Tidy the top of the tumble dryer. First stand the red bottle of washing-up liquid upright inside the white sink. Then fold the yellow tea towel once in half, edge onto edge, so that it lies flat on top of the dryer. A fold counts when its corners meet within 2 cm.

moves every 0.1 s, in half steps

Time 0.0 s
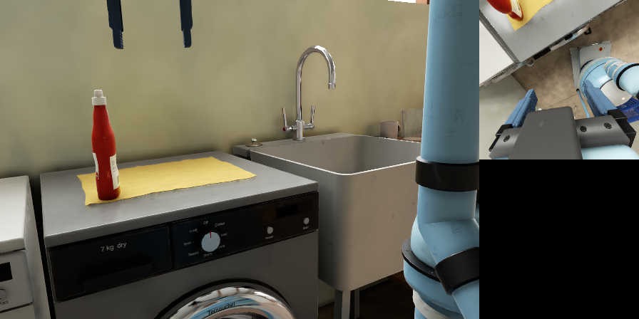C511 R466483401500600500599500517094e570396372

R500498500500500500476
R492498510500498500500
R478500525500496500500
R461502547500492500500
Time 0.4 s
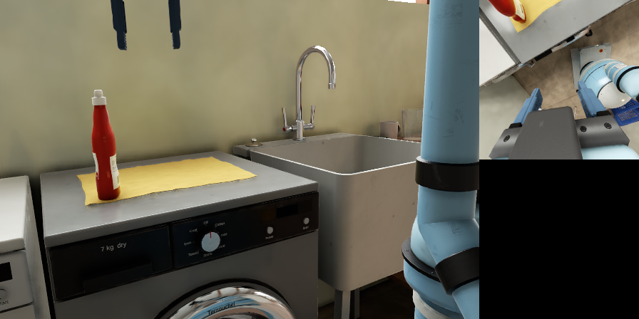C511 R463483404500600500598500520070e568397373

R444502566500488500500
R435502579500488500500
R430502582500486500500
R431504584501486502500
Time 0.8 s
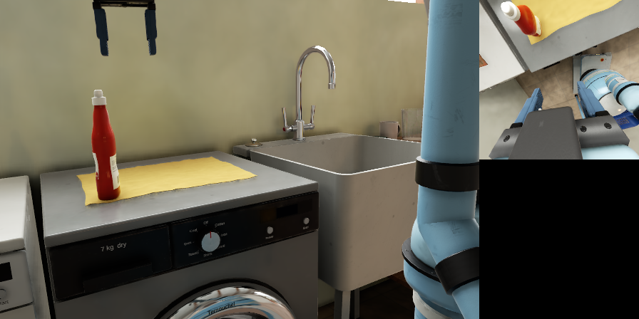C511 R449484421500600500596500529070e552400380

R431504584501486502500
R431502584500486500500
R429504583500484500500
R432510581501484502500
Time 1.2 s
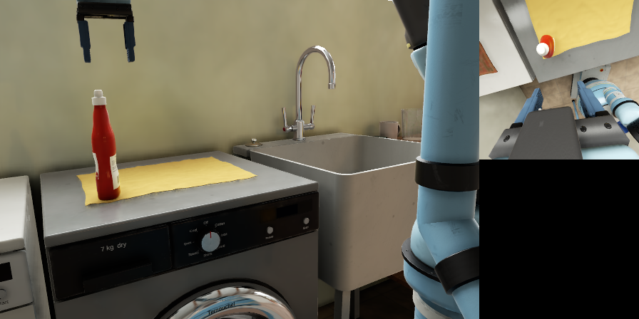C511 R435485440500600499592500540070e535406390

R434512577501484502500
R447518563502486499500
R465524542502492499500
R482518520501496502500
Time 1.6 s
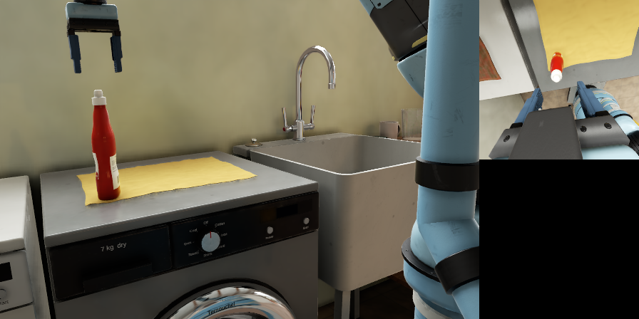C511 R425490452501600500588499547070e522414399

hold
hold
hold
hold
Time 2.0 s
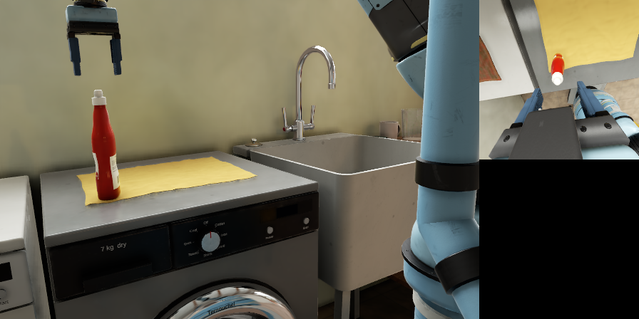C511 R424491452500600500588500548070e521415400

hold
hold
R501496497
hold
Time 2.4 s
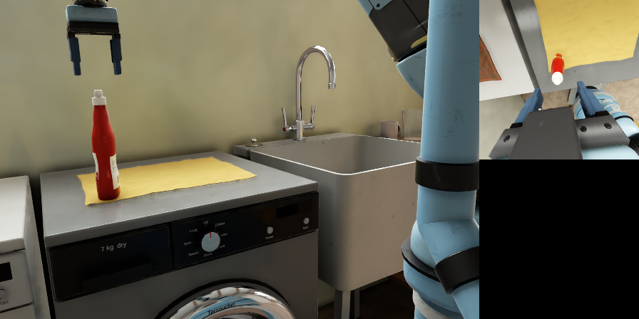C511 R425490452500600500588500547070e521415400

hold
R502496499
hold
R500502500500500500493
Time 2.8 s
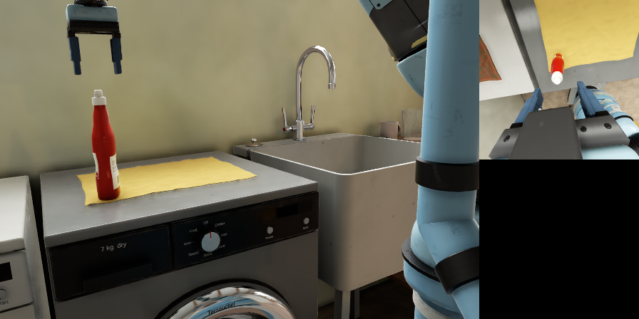C511 R425490452500600500588500547070e521415400

R495520499
R491540501
R493556500500500500493
R497562499e484510500
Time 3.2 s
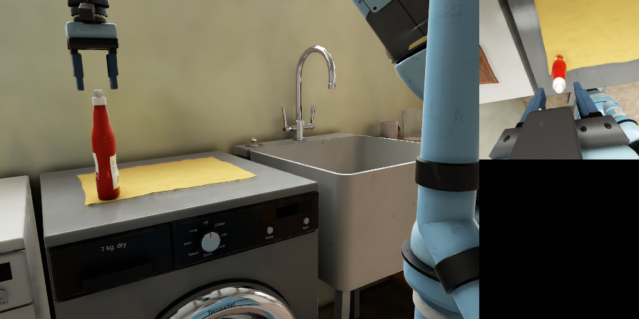C511 R423500452500600500588500547057e519416401

R501552497500500500493
R502536499
R502518499500500500494
hold
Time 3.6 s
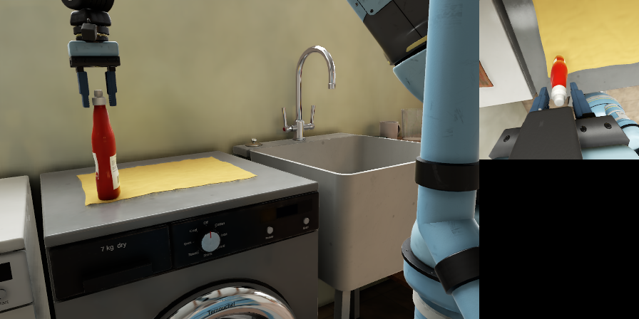C511 R423507452500600500588500547044e517417401

R499496498
R500496500500500500493
R500498500
R500498500500500500493
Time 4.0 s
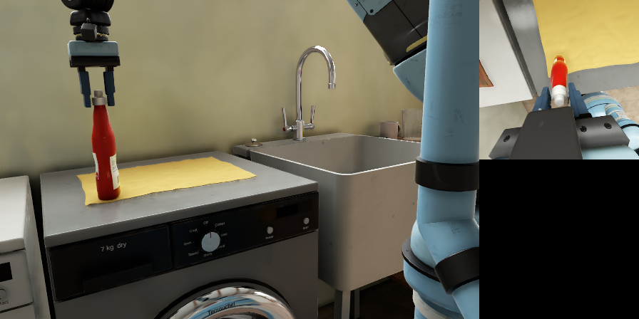C511 R423507452500600500588500547033e517418401

hold
R502498499500500500493
hold
hold
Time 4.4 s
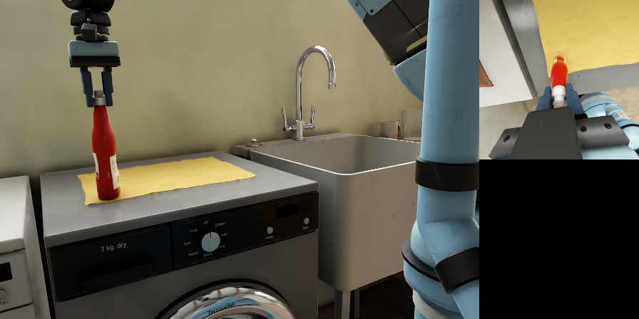C511 R423507452500600500588500547028e517418401

hold
R499498498500500500493
R499498498500500500504
hold
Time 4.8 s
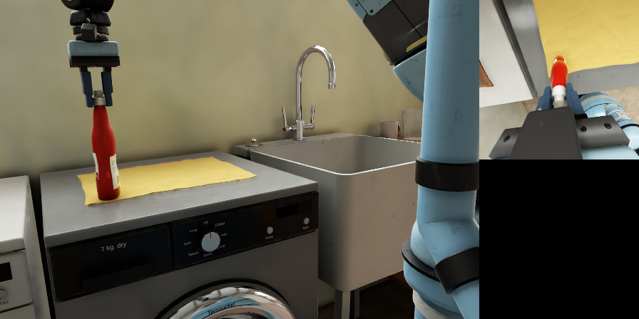C511 R423507452500600500588500547028e517418401

hold
R502494499
R502474499
R505450501
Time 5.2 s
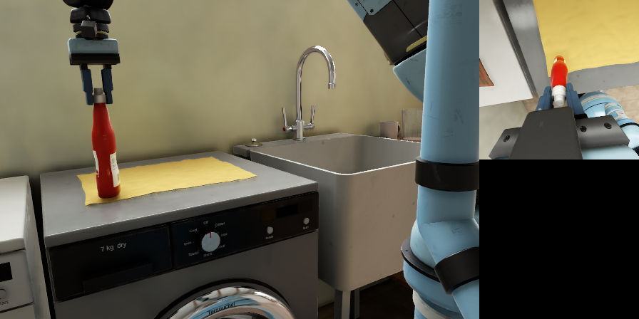C511 R423505452500600499588500547028e517417401

R520424509
R539414518
R564428532
R581452542
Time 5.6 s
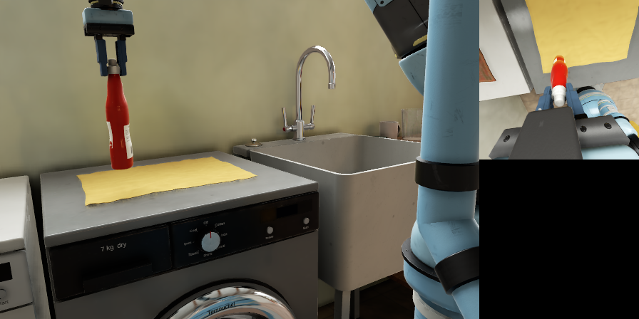C511 R434490458500600499588500548028e525413400

R592476547
R594488548
R594494548
R594494548
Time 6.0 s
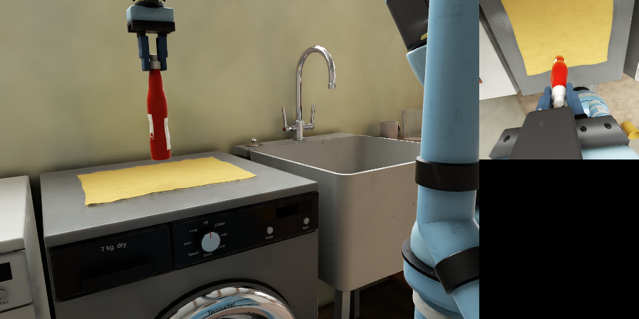C511 R454489468500600499588500548028e537407400

R594494548
R597494549
R596494547
R596494547
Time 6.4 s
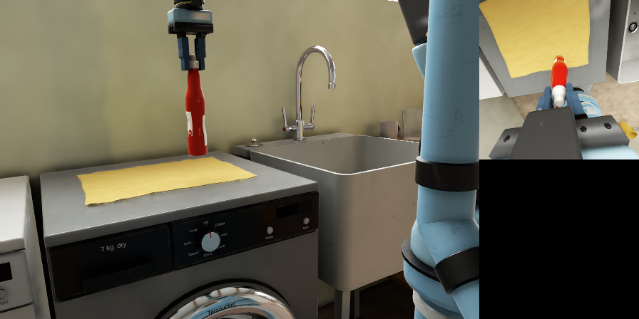C511 R475489478500600499588500547028e547404399

R594494548
R594494548
R594494548
R596494547
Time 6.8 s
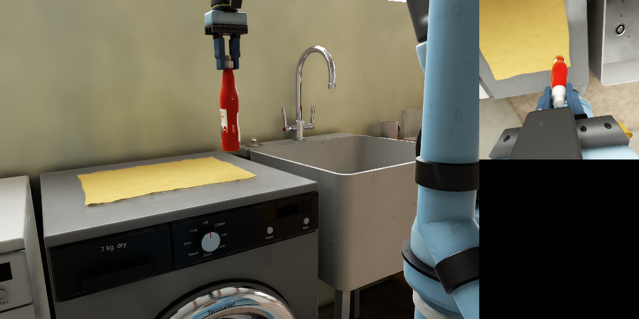C511 R495489489500600499588500547028e554402399

R594494548
R594494548
R596494547
R597494549e512500509
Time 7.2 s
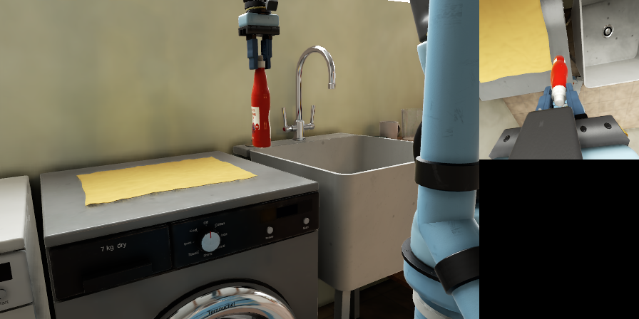C511 R516489499500600499588501547028e560402401

R594492548
R594494548
R596494547
R594494548
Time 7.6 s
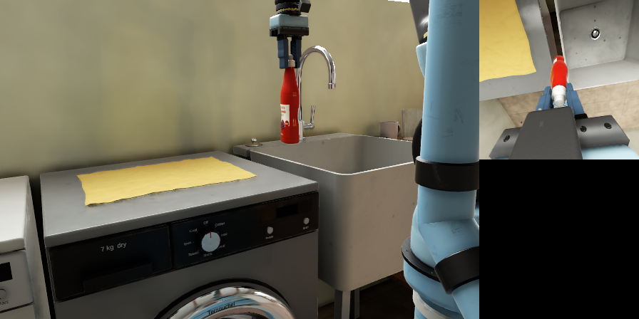C511 R534489508500600499588500547028e562402405

R594494548
R596494550
R596494547
R594498548
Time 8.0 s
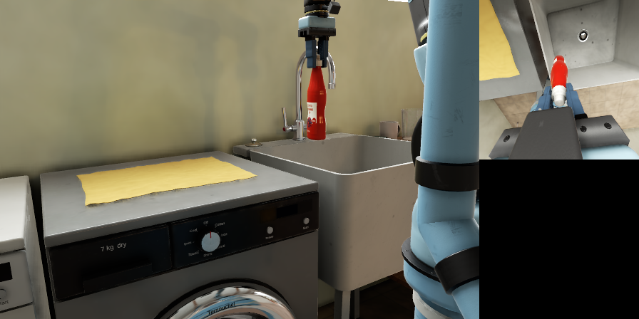C511 R558489520500600499588500547028e565404412

R591510546
R585526544
R569550533
R547564523
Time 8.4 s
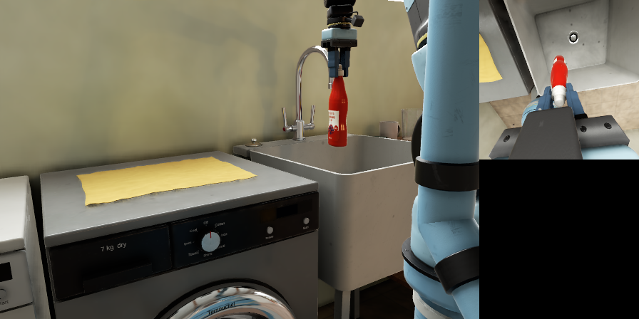C511 R574498529500600500588500547028e568408421

R522560510
R508544502
R501518497
hold
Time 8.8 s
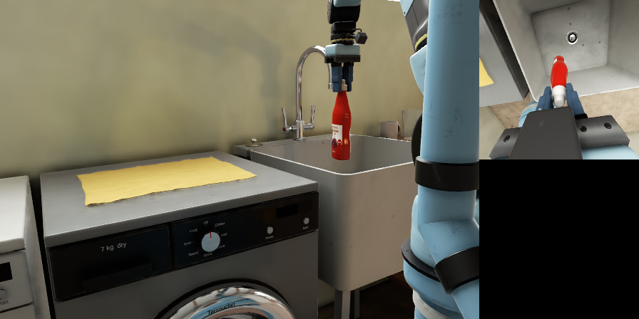C511 R576507530500600500588500547028e568410426

hold
hold
R501514497
R502538499e489508513
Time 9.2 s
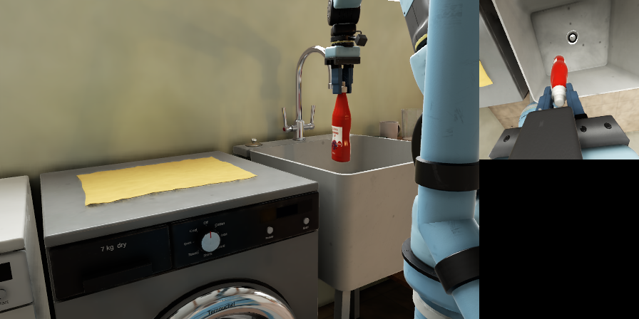C511 R576508530500600500588500547028e568410426

R500564500
R499580498
R501594497
R501598497
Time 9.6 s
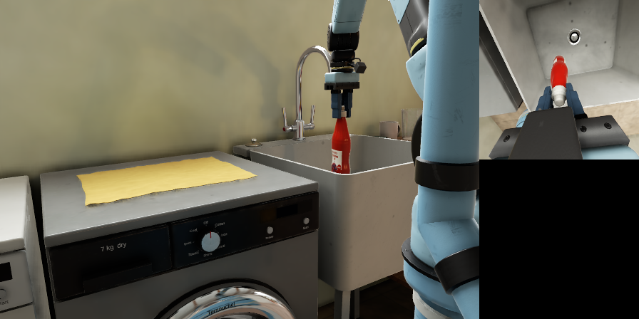C511 R576529530500600500588500547028e566414433

R501598497
R499596498
R499596498
R501596497
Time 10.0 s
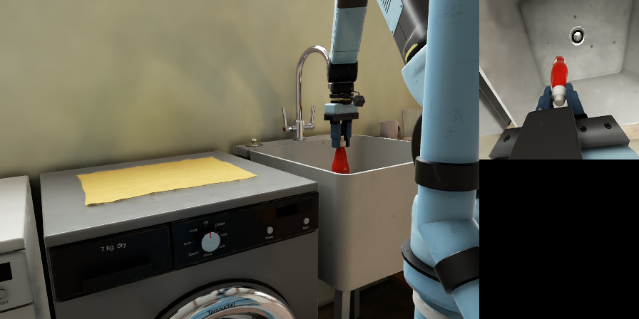C511 R576551530500600500588500547028e565421443

R501598497
R499596498e493546554
R499588498e493546551
R501576497e498542543
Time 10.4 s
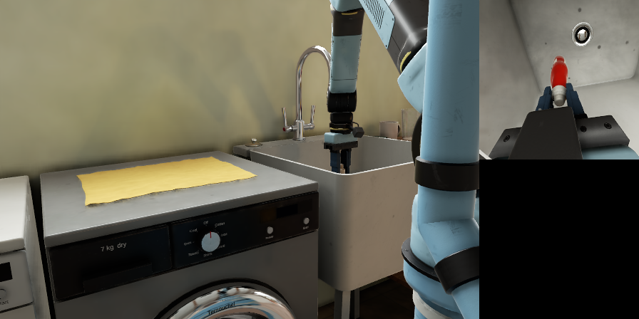C511 R576573530500600500588500547028e564431455

R502556499e501532532
R502536499e500522523
R499522498
R499518498
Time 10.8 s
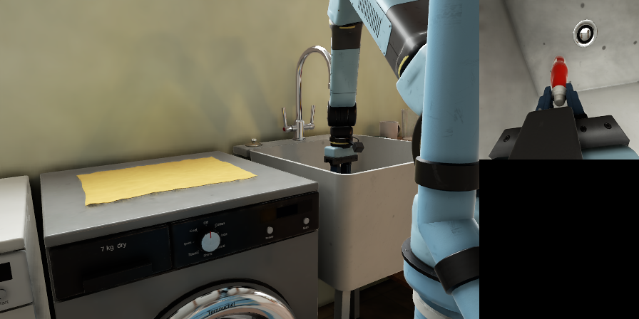C511 R576582530500600500588500547028e564436460

R501508497
hold
hold
hold
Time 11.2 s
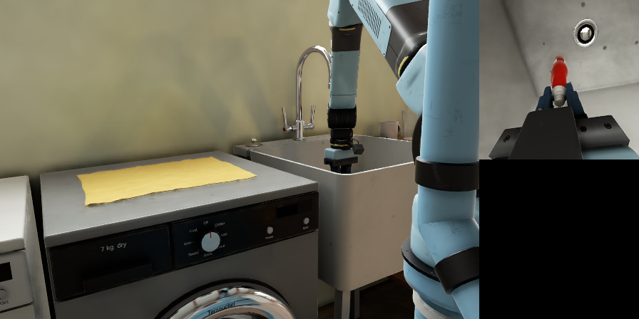C511 R576583530500600500588500547028e564437461

R500502500
R500504500
hold
hold
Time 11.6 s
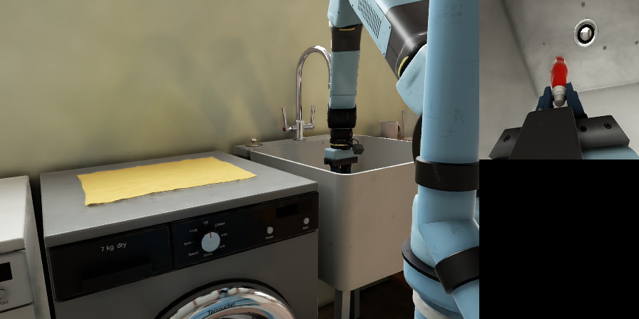C511 R576583530500600499588500547028e564437461

R499504498502500499524
R499500498
hold
R502490499
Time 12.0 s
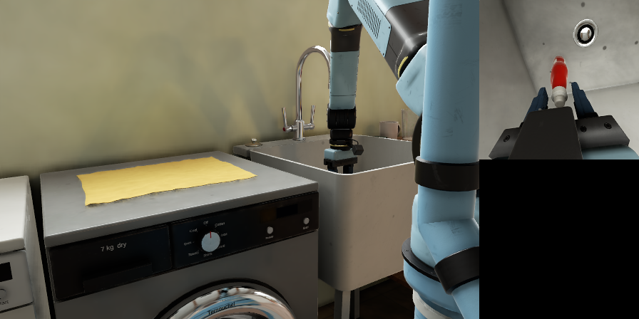C511 R576583530500600500588500547052e564437461

R502472499
R500450500
R499432498
R499418498500500500493
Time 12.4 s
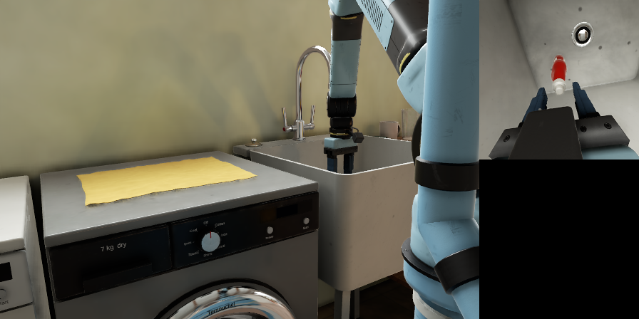C511 R576572530500600500588500547052e564432456

R502402499
R500390500
R493386497498502501493
R481390495498502501493
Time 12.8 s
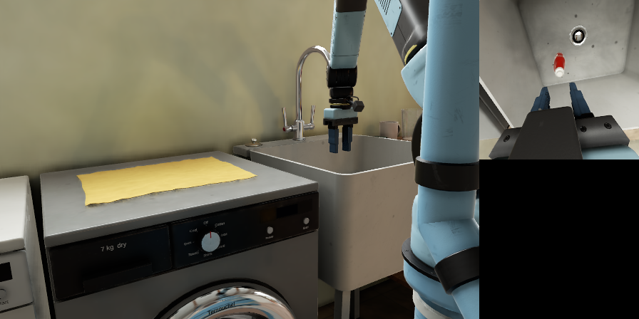C511 R575549529500600500588500547038e564422445

R456406494500500500493
R428426490500500500493e469476456
R404456488500500500494
R392482488
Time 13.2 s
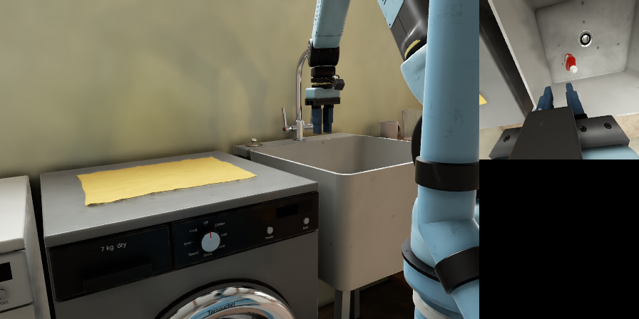C511 R558536528500600500588500547028e559416435

R390496487
R388500486500502500500
R387502484
R387504484
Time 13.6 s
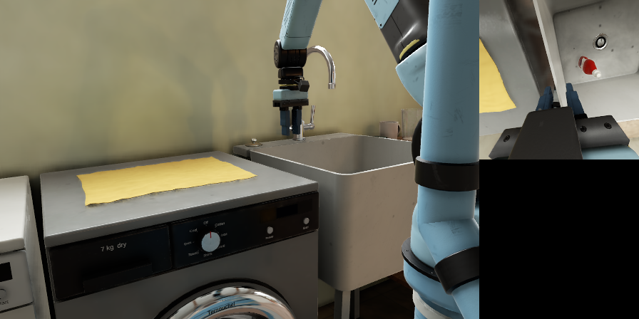C511 R534537525500600500589500546028e550417433

R388504486
R388502486
R388502486
R388502486e446520495
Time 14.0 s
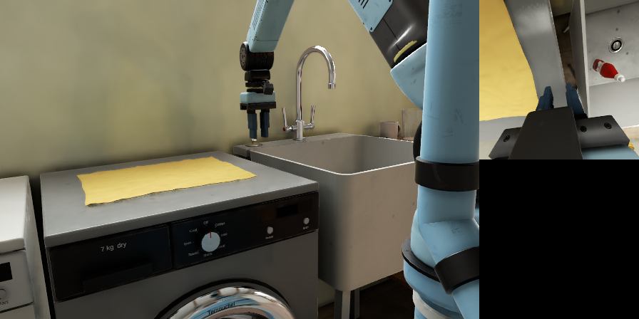C511 R510538523500600500589500546028e540420432

R393510485
R403516486
R434526491
R464532494
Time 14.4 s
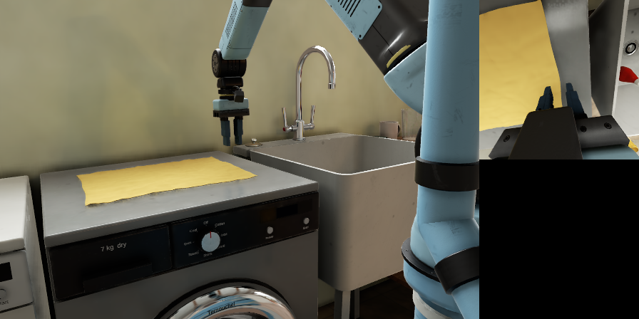C511 R492543520501600500589500546028e529425433

R487522498
hold
R502496499
hold
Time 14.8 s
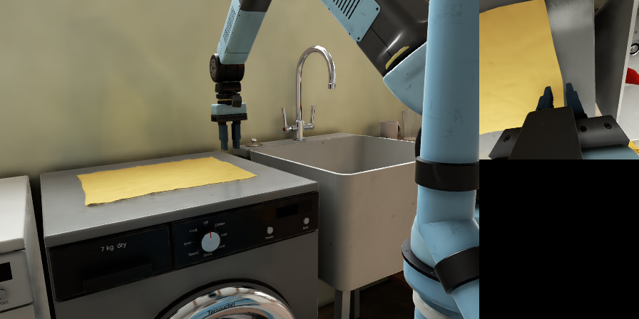C511 R491545520500600500589500546028e528427434

R502500499
R502518499
R502538499500502500500
R500550500
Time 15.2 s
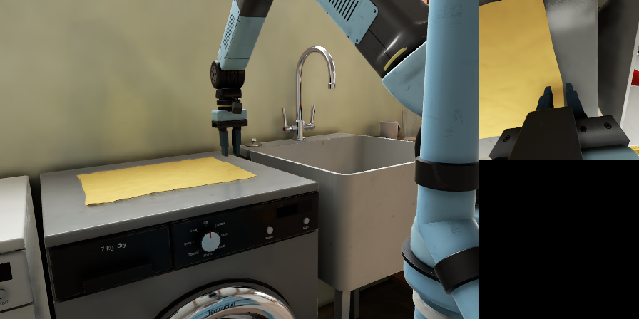C511 R492551520500600500589500545028e527428435

R500550500
R502540499
R504528500
R519512507
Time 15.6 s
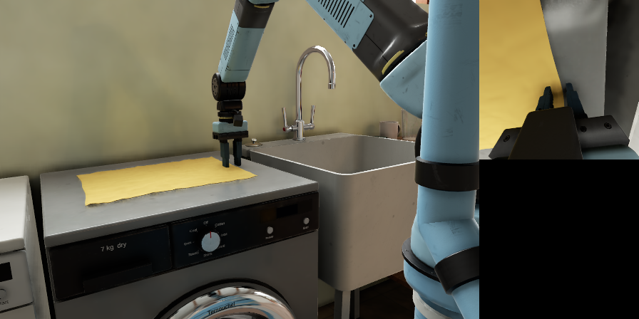C511 R492558521500600500589500545028e525432439

R536508518
R556508527
R564508532
R570508535
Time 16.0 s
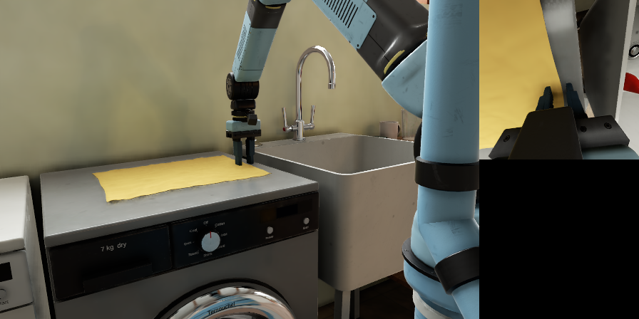C511 R503558527499600500589501545029e531432442

R564508532498500501500
R546510521495500510500e535508530
R525512511489500521500
R514512503486500527500
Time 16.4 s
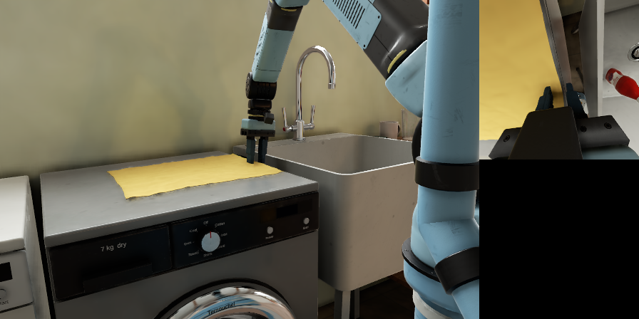C511 R510559530488599494588514545029e539432448

R512512504483500529500
R511512503483500529500
R511512503486500527500
R508510502489500521500
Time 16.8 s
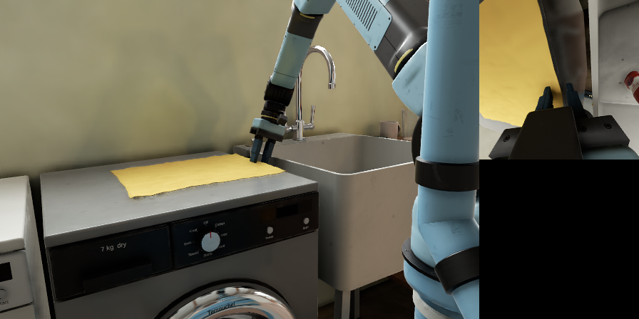C511 R512560531467593483583537542029e553435456

R505508501492500514493
R502506499495500508500
R499504498
R498504497
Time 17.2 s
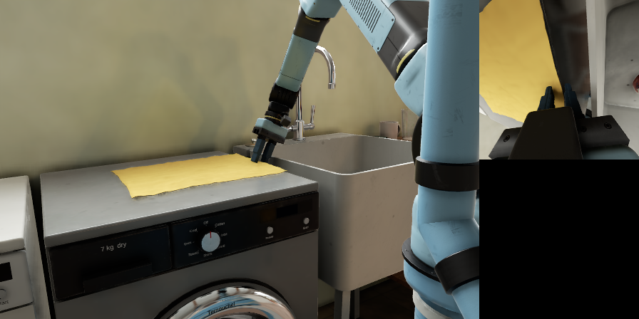C511 R512559531461590480580543541023e557437459

R501506497501500497493
hold
R502508499502500496493
R498506497509500483500
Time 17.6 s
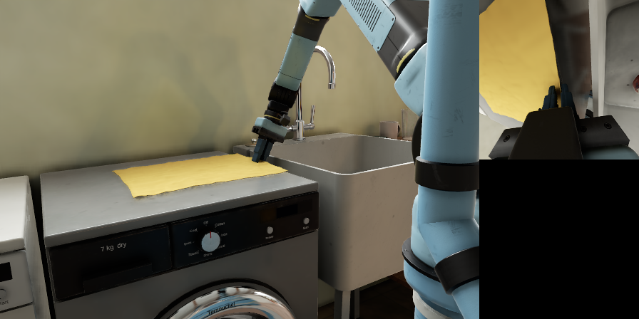C511 R512559531463591481581542541013e557436459

R497506495515500470496
R494506494518500464500
R497506495518500464500
R497506495518500464500
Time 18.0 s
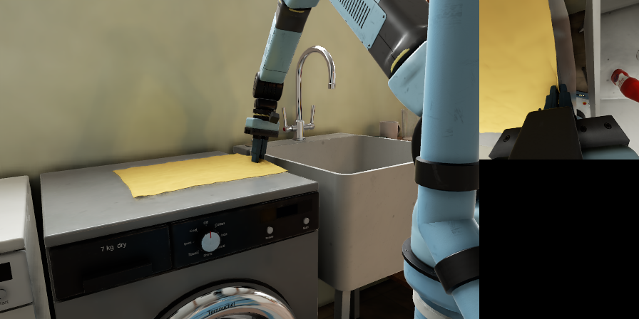C511 R511558531486599493588516545007e545433451

R497504495515500467497
R497504495511500479500
hold
hold
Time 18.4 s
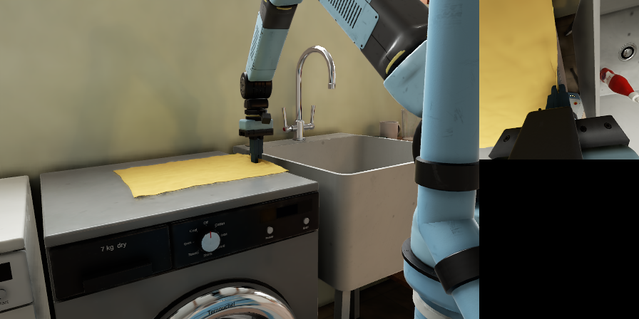C511 R511558530498600500589502545002e536432446

R501504497499500498497
R498502497501500495500
R495496496505500490500
R495492496506500487504
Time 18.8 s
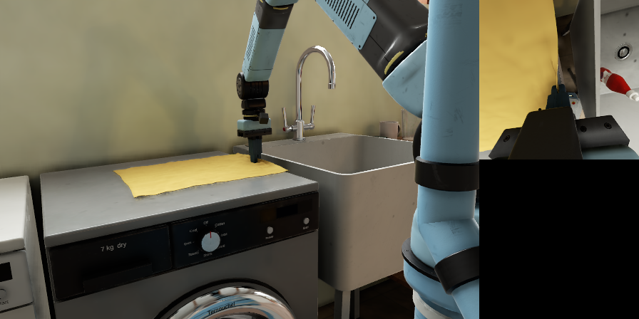C511 R510558530503600501589497545002e533432444

R495488496508500486500
R495486496508500486500
R492486495508500486500
R490486495508500486500
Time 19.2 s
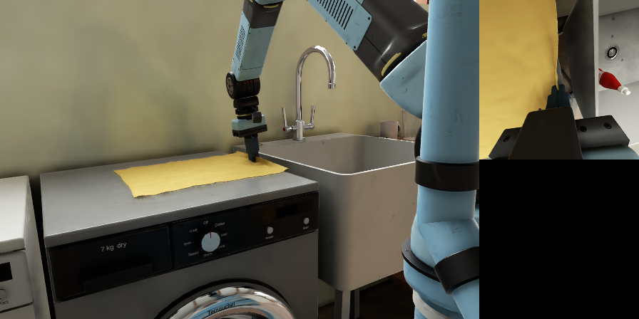C511 R509556529513599507588485545002e527432440

R485486490510500485500
R480486486510500485500
R475486485506500487500
R471488483
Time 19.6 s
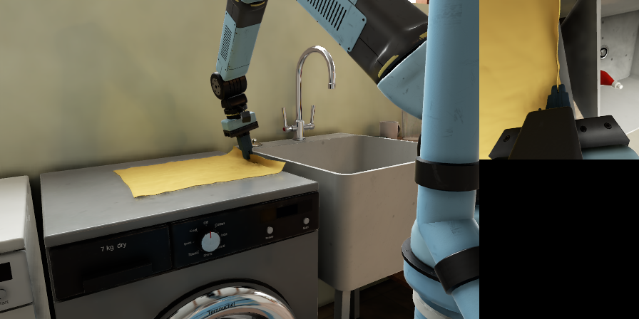C511 R504553527522597512586475544002e519432434

R468490482501500497500
R480494486
R491496494
hold
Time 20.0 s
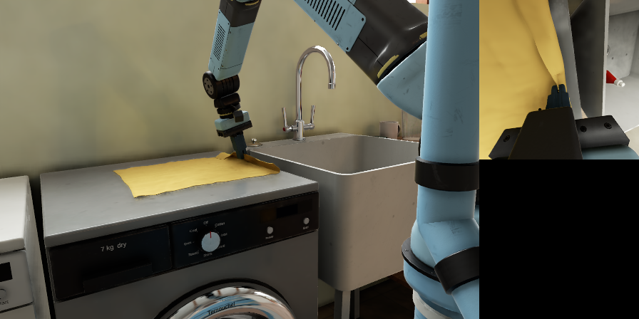C511 R500553525523597512586474544002e517432432

hold
hold
hold
hold
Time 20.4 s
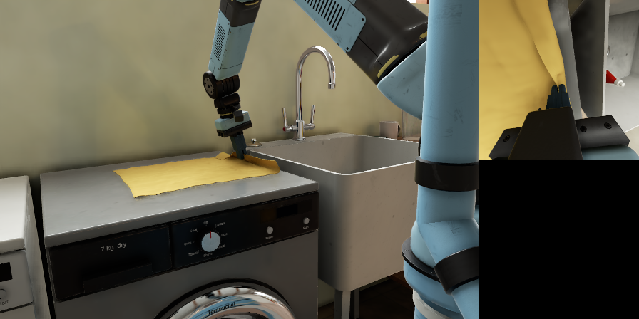C511 R500553525523597512586474544002e517432432

hold
hold
R482498490499500503500e491502494
R463498478499500505500
R448498468497500507500
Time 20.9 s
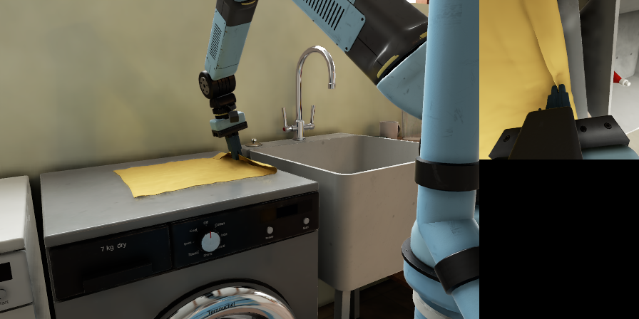C511 R495553522520597511587477544002e516432430

R440498466497500507500
R433500463497498507500
R430498461496498505500
R430496461498500504500
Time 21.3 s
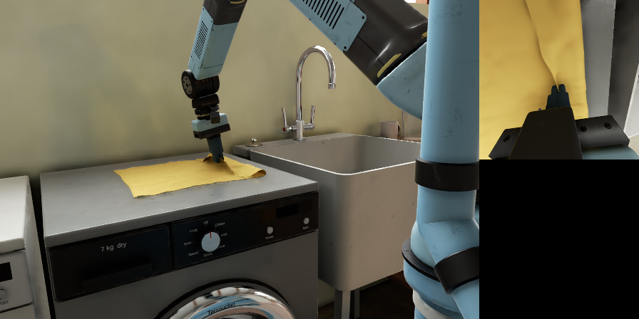C511 R480553514516598509587482545002e513433428

R429496459
R431496460499500503500
R430498461
R431496462
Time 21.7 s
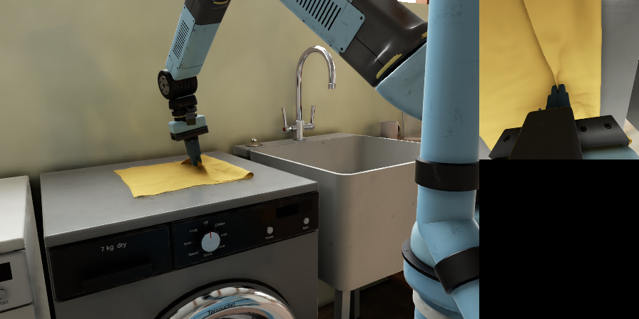C511 R465553506515599508588483545002e507434423

R430496461
R430496461e466516474
R431498460
R430496461
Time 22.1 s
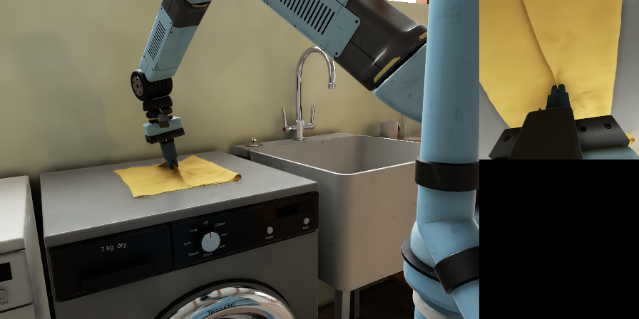C511 R452553499515599508588483545002e500437418

R431496462
R430496461
R433496463
R445496468
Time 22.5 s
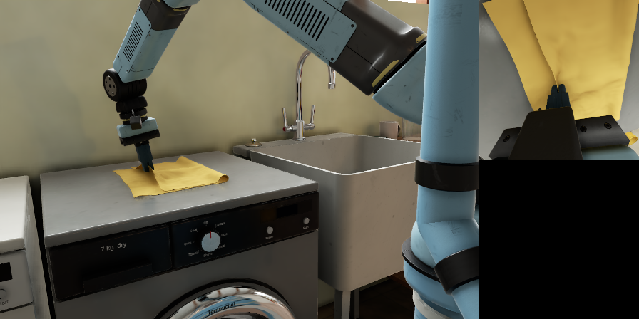C511 R435553490515599508588483545002e494441415

R459498475
R477496486
hold
hold
hold
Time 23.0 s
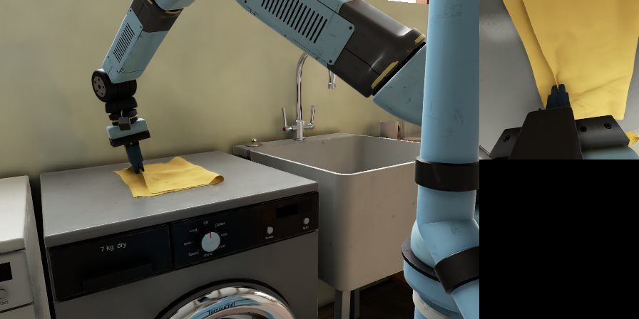C511 R431553488515599508588483545002e492443413

R489500493502500496500
R476504484505500490500
R469510479507500489500
R471510483505500490500
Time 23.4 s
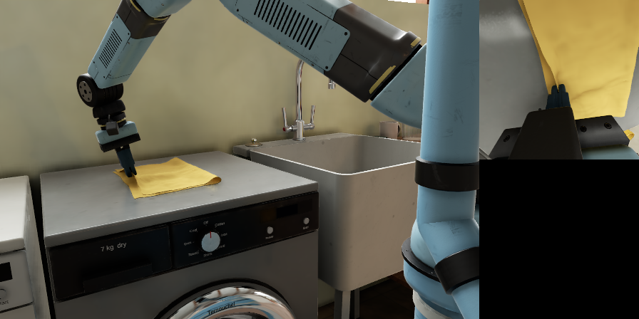C511 R426554485521597512586476544002e487447411

R476510484
R481510488502500499522
R490504492
R496500498500500500500
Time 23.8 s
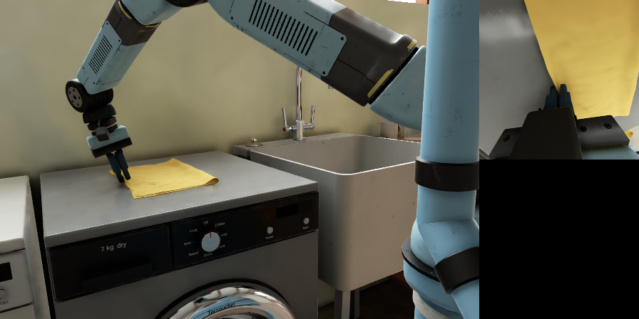C511 R423556483523597512586474544011e484451409

R500498500
hold
hold
R499494498
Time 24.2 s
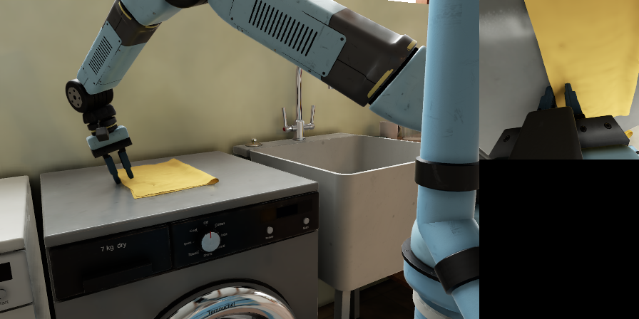C511 R423556483523597512586474544024e484451410

R495474496
R493452492500500500540
R497430488499500503540
R503418482497500507540
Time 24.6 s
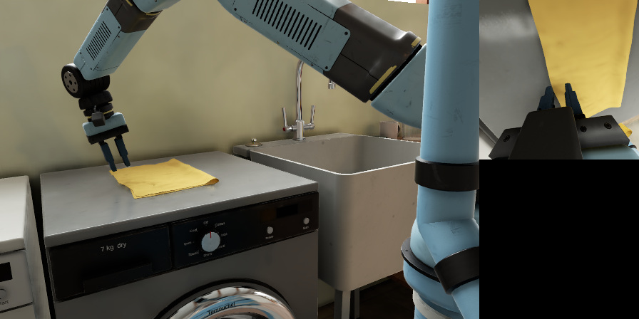C511 R422546481521597512586476544029e486447408

R514404473493500511540e546436479
R523398468492500514540
R528392465490500515540
R528394465490500515540
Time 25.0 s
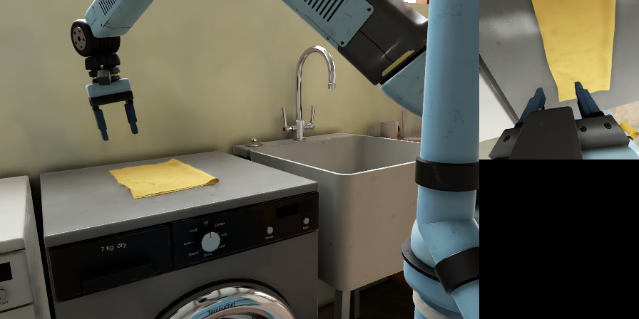C511 R426524474511599506588488545065e498432403

R529396466490500515534
R526402466492500514500
R520422471493500511500
R514444480495500508500
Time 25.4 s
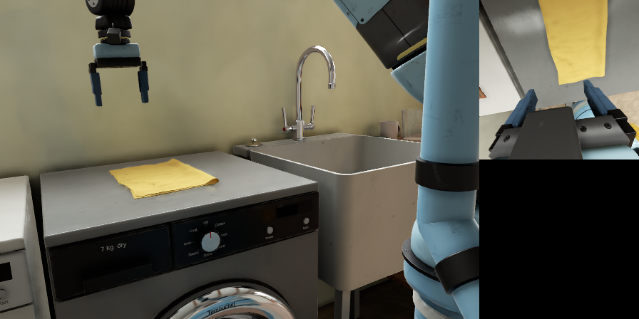C511 R431506468501600501589499546094e513420400

R506470491
R502488496
hold
hold
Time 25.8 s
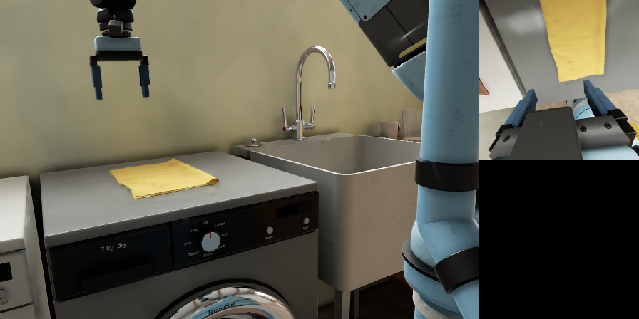C511 R432504467500600500589500546094e515418399

hold
hold
hold
hold
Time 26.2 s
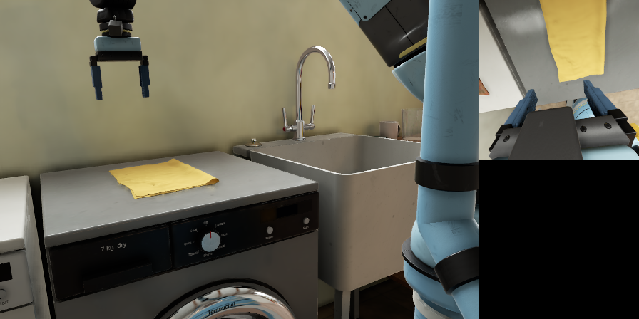C511 R432504468500600500589500546094e515418399

hold
hold
hold
hold
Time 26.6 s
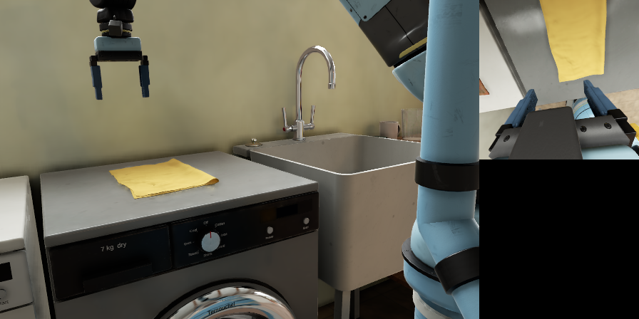C511 R432504468500600500589500546094e515418399

done
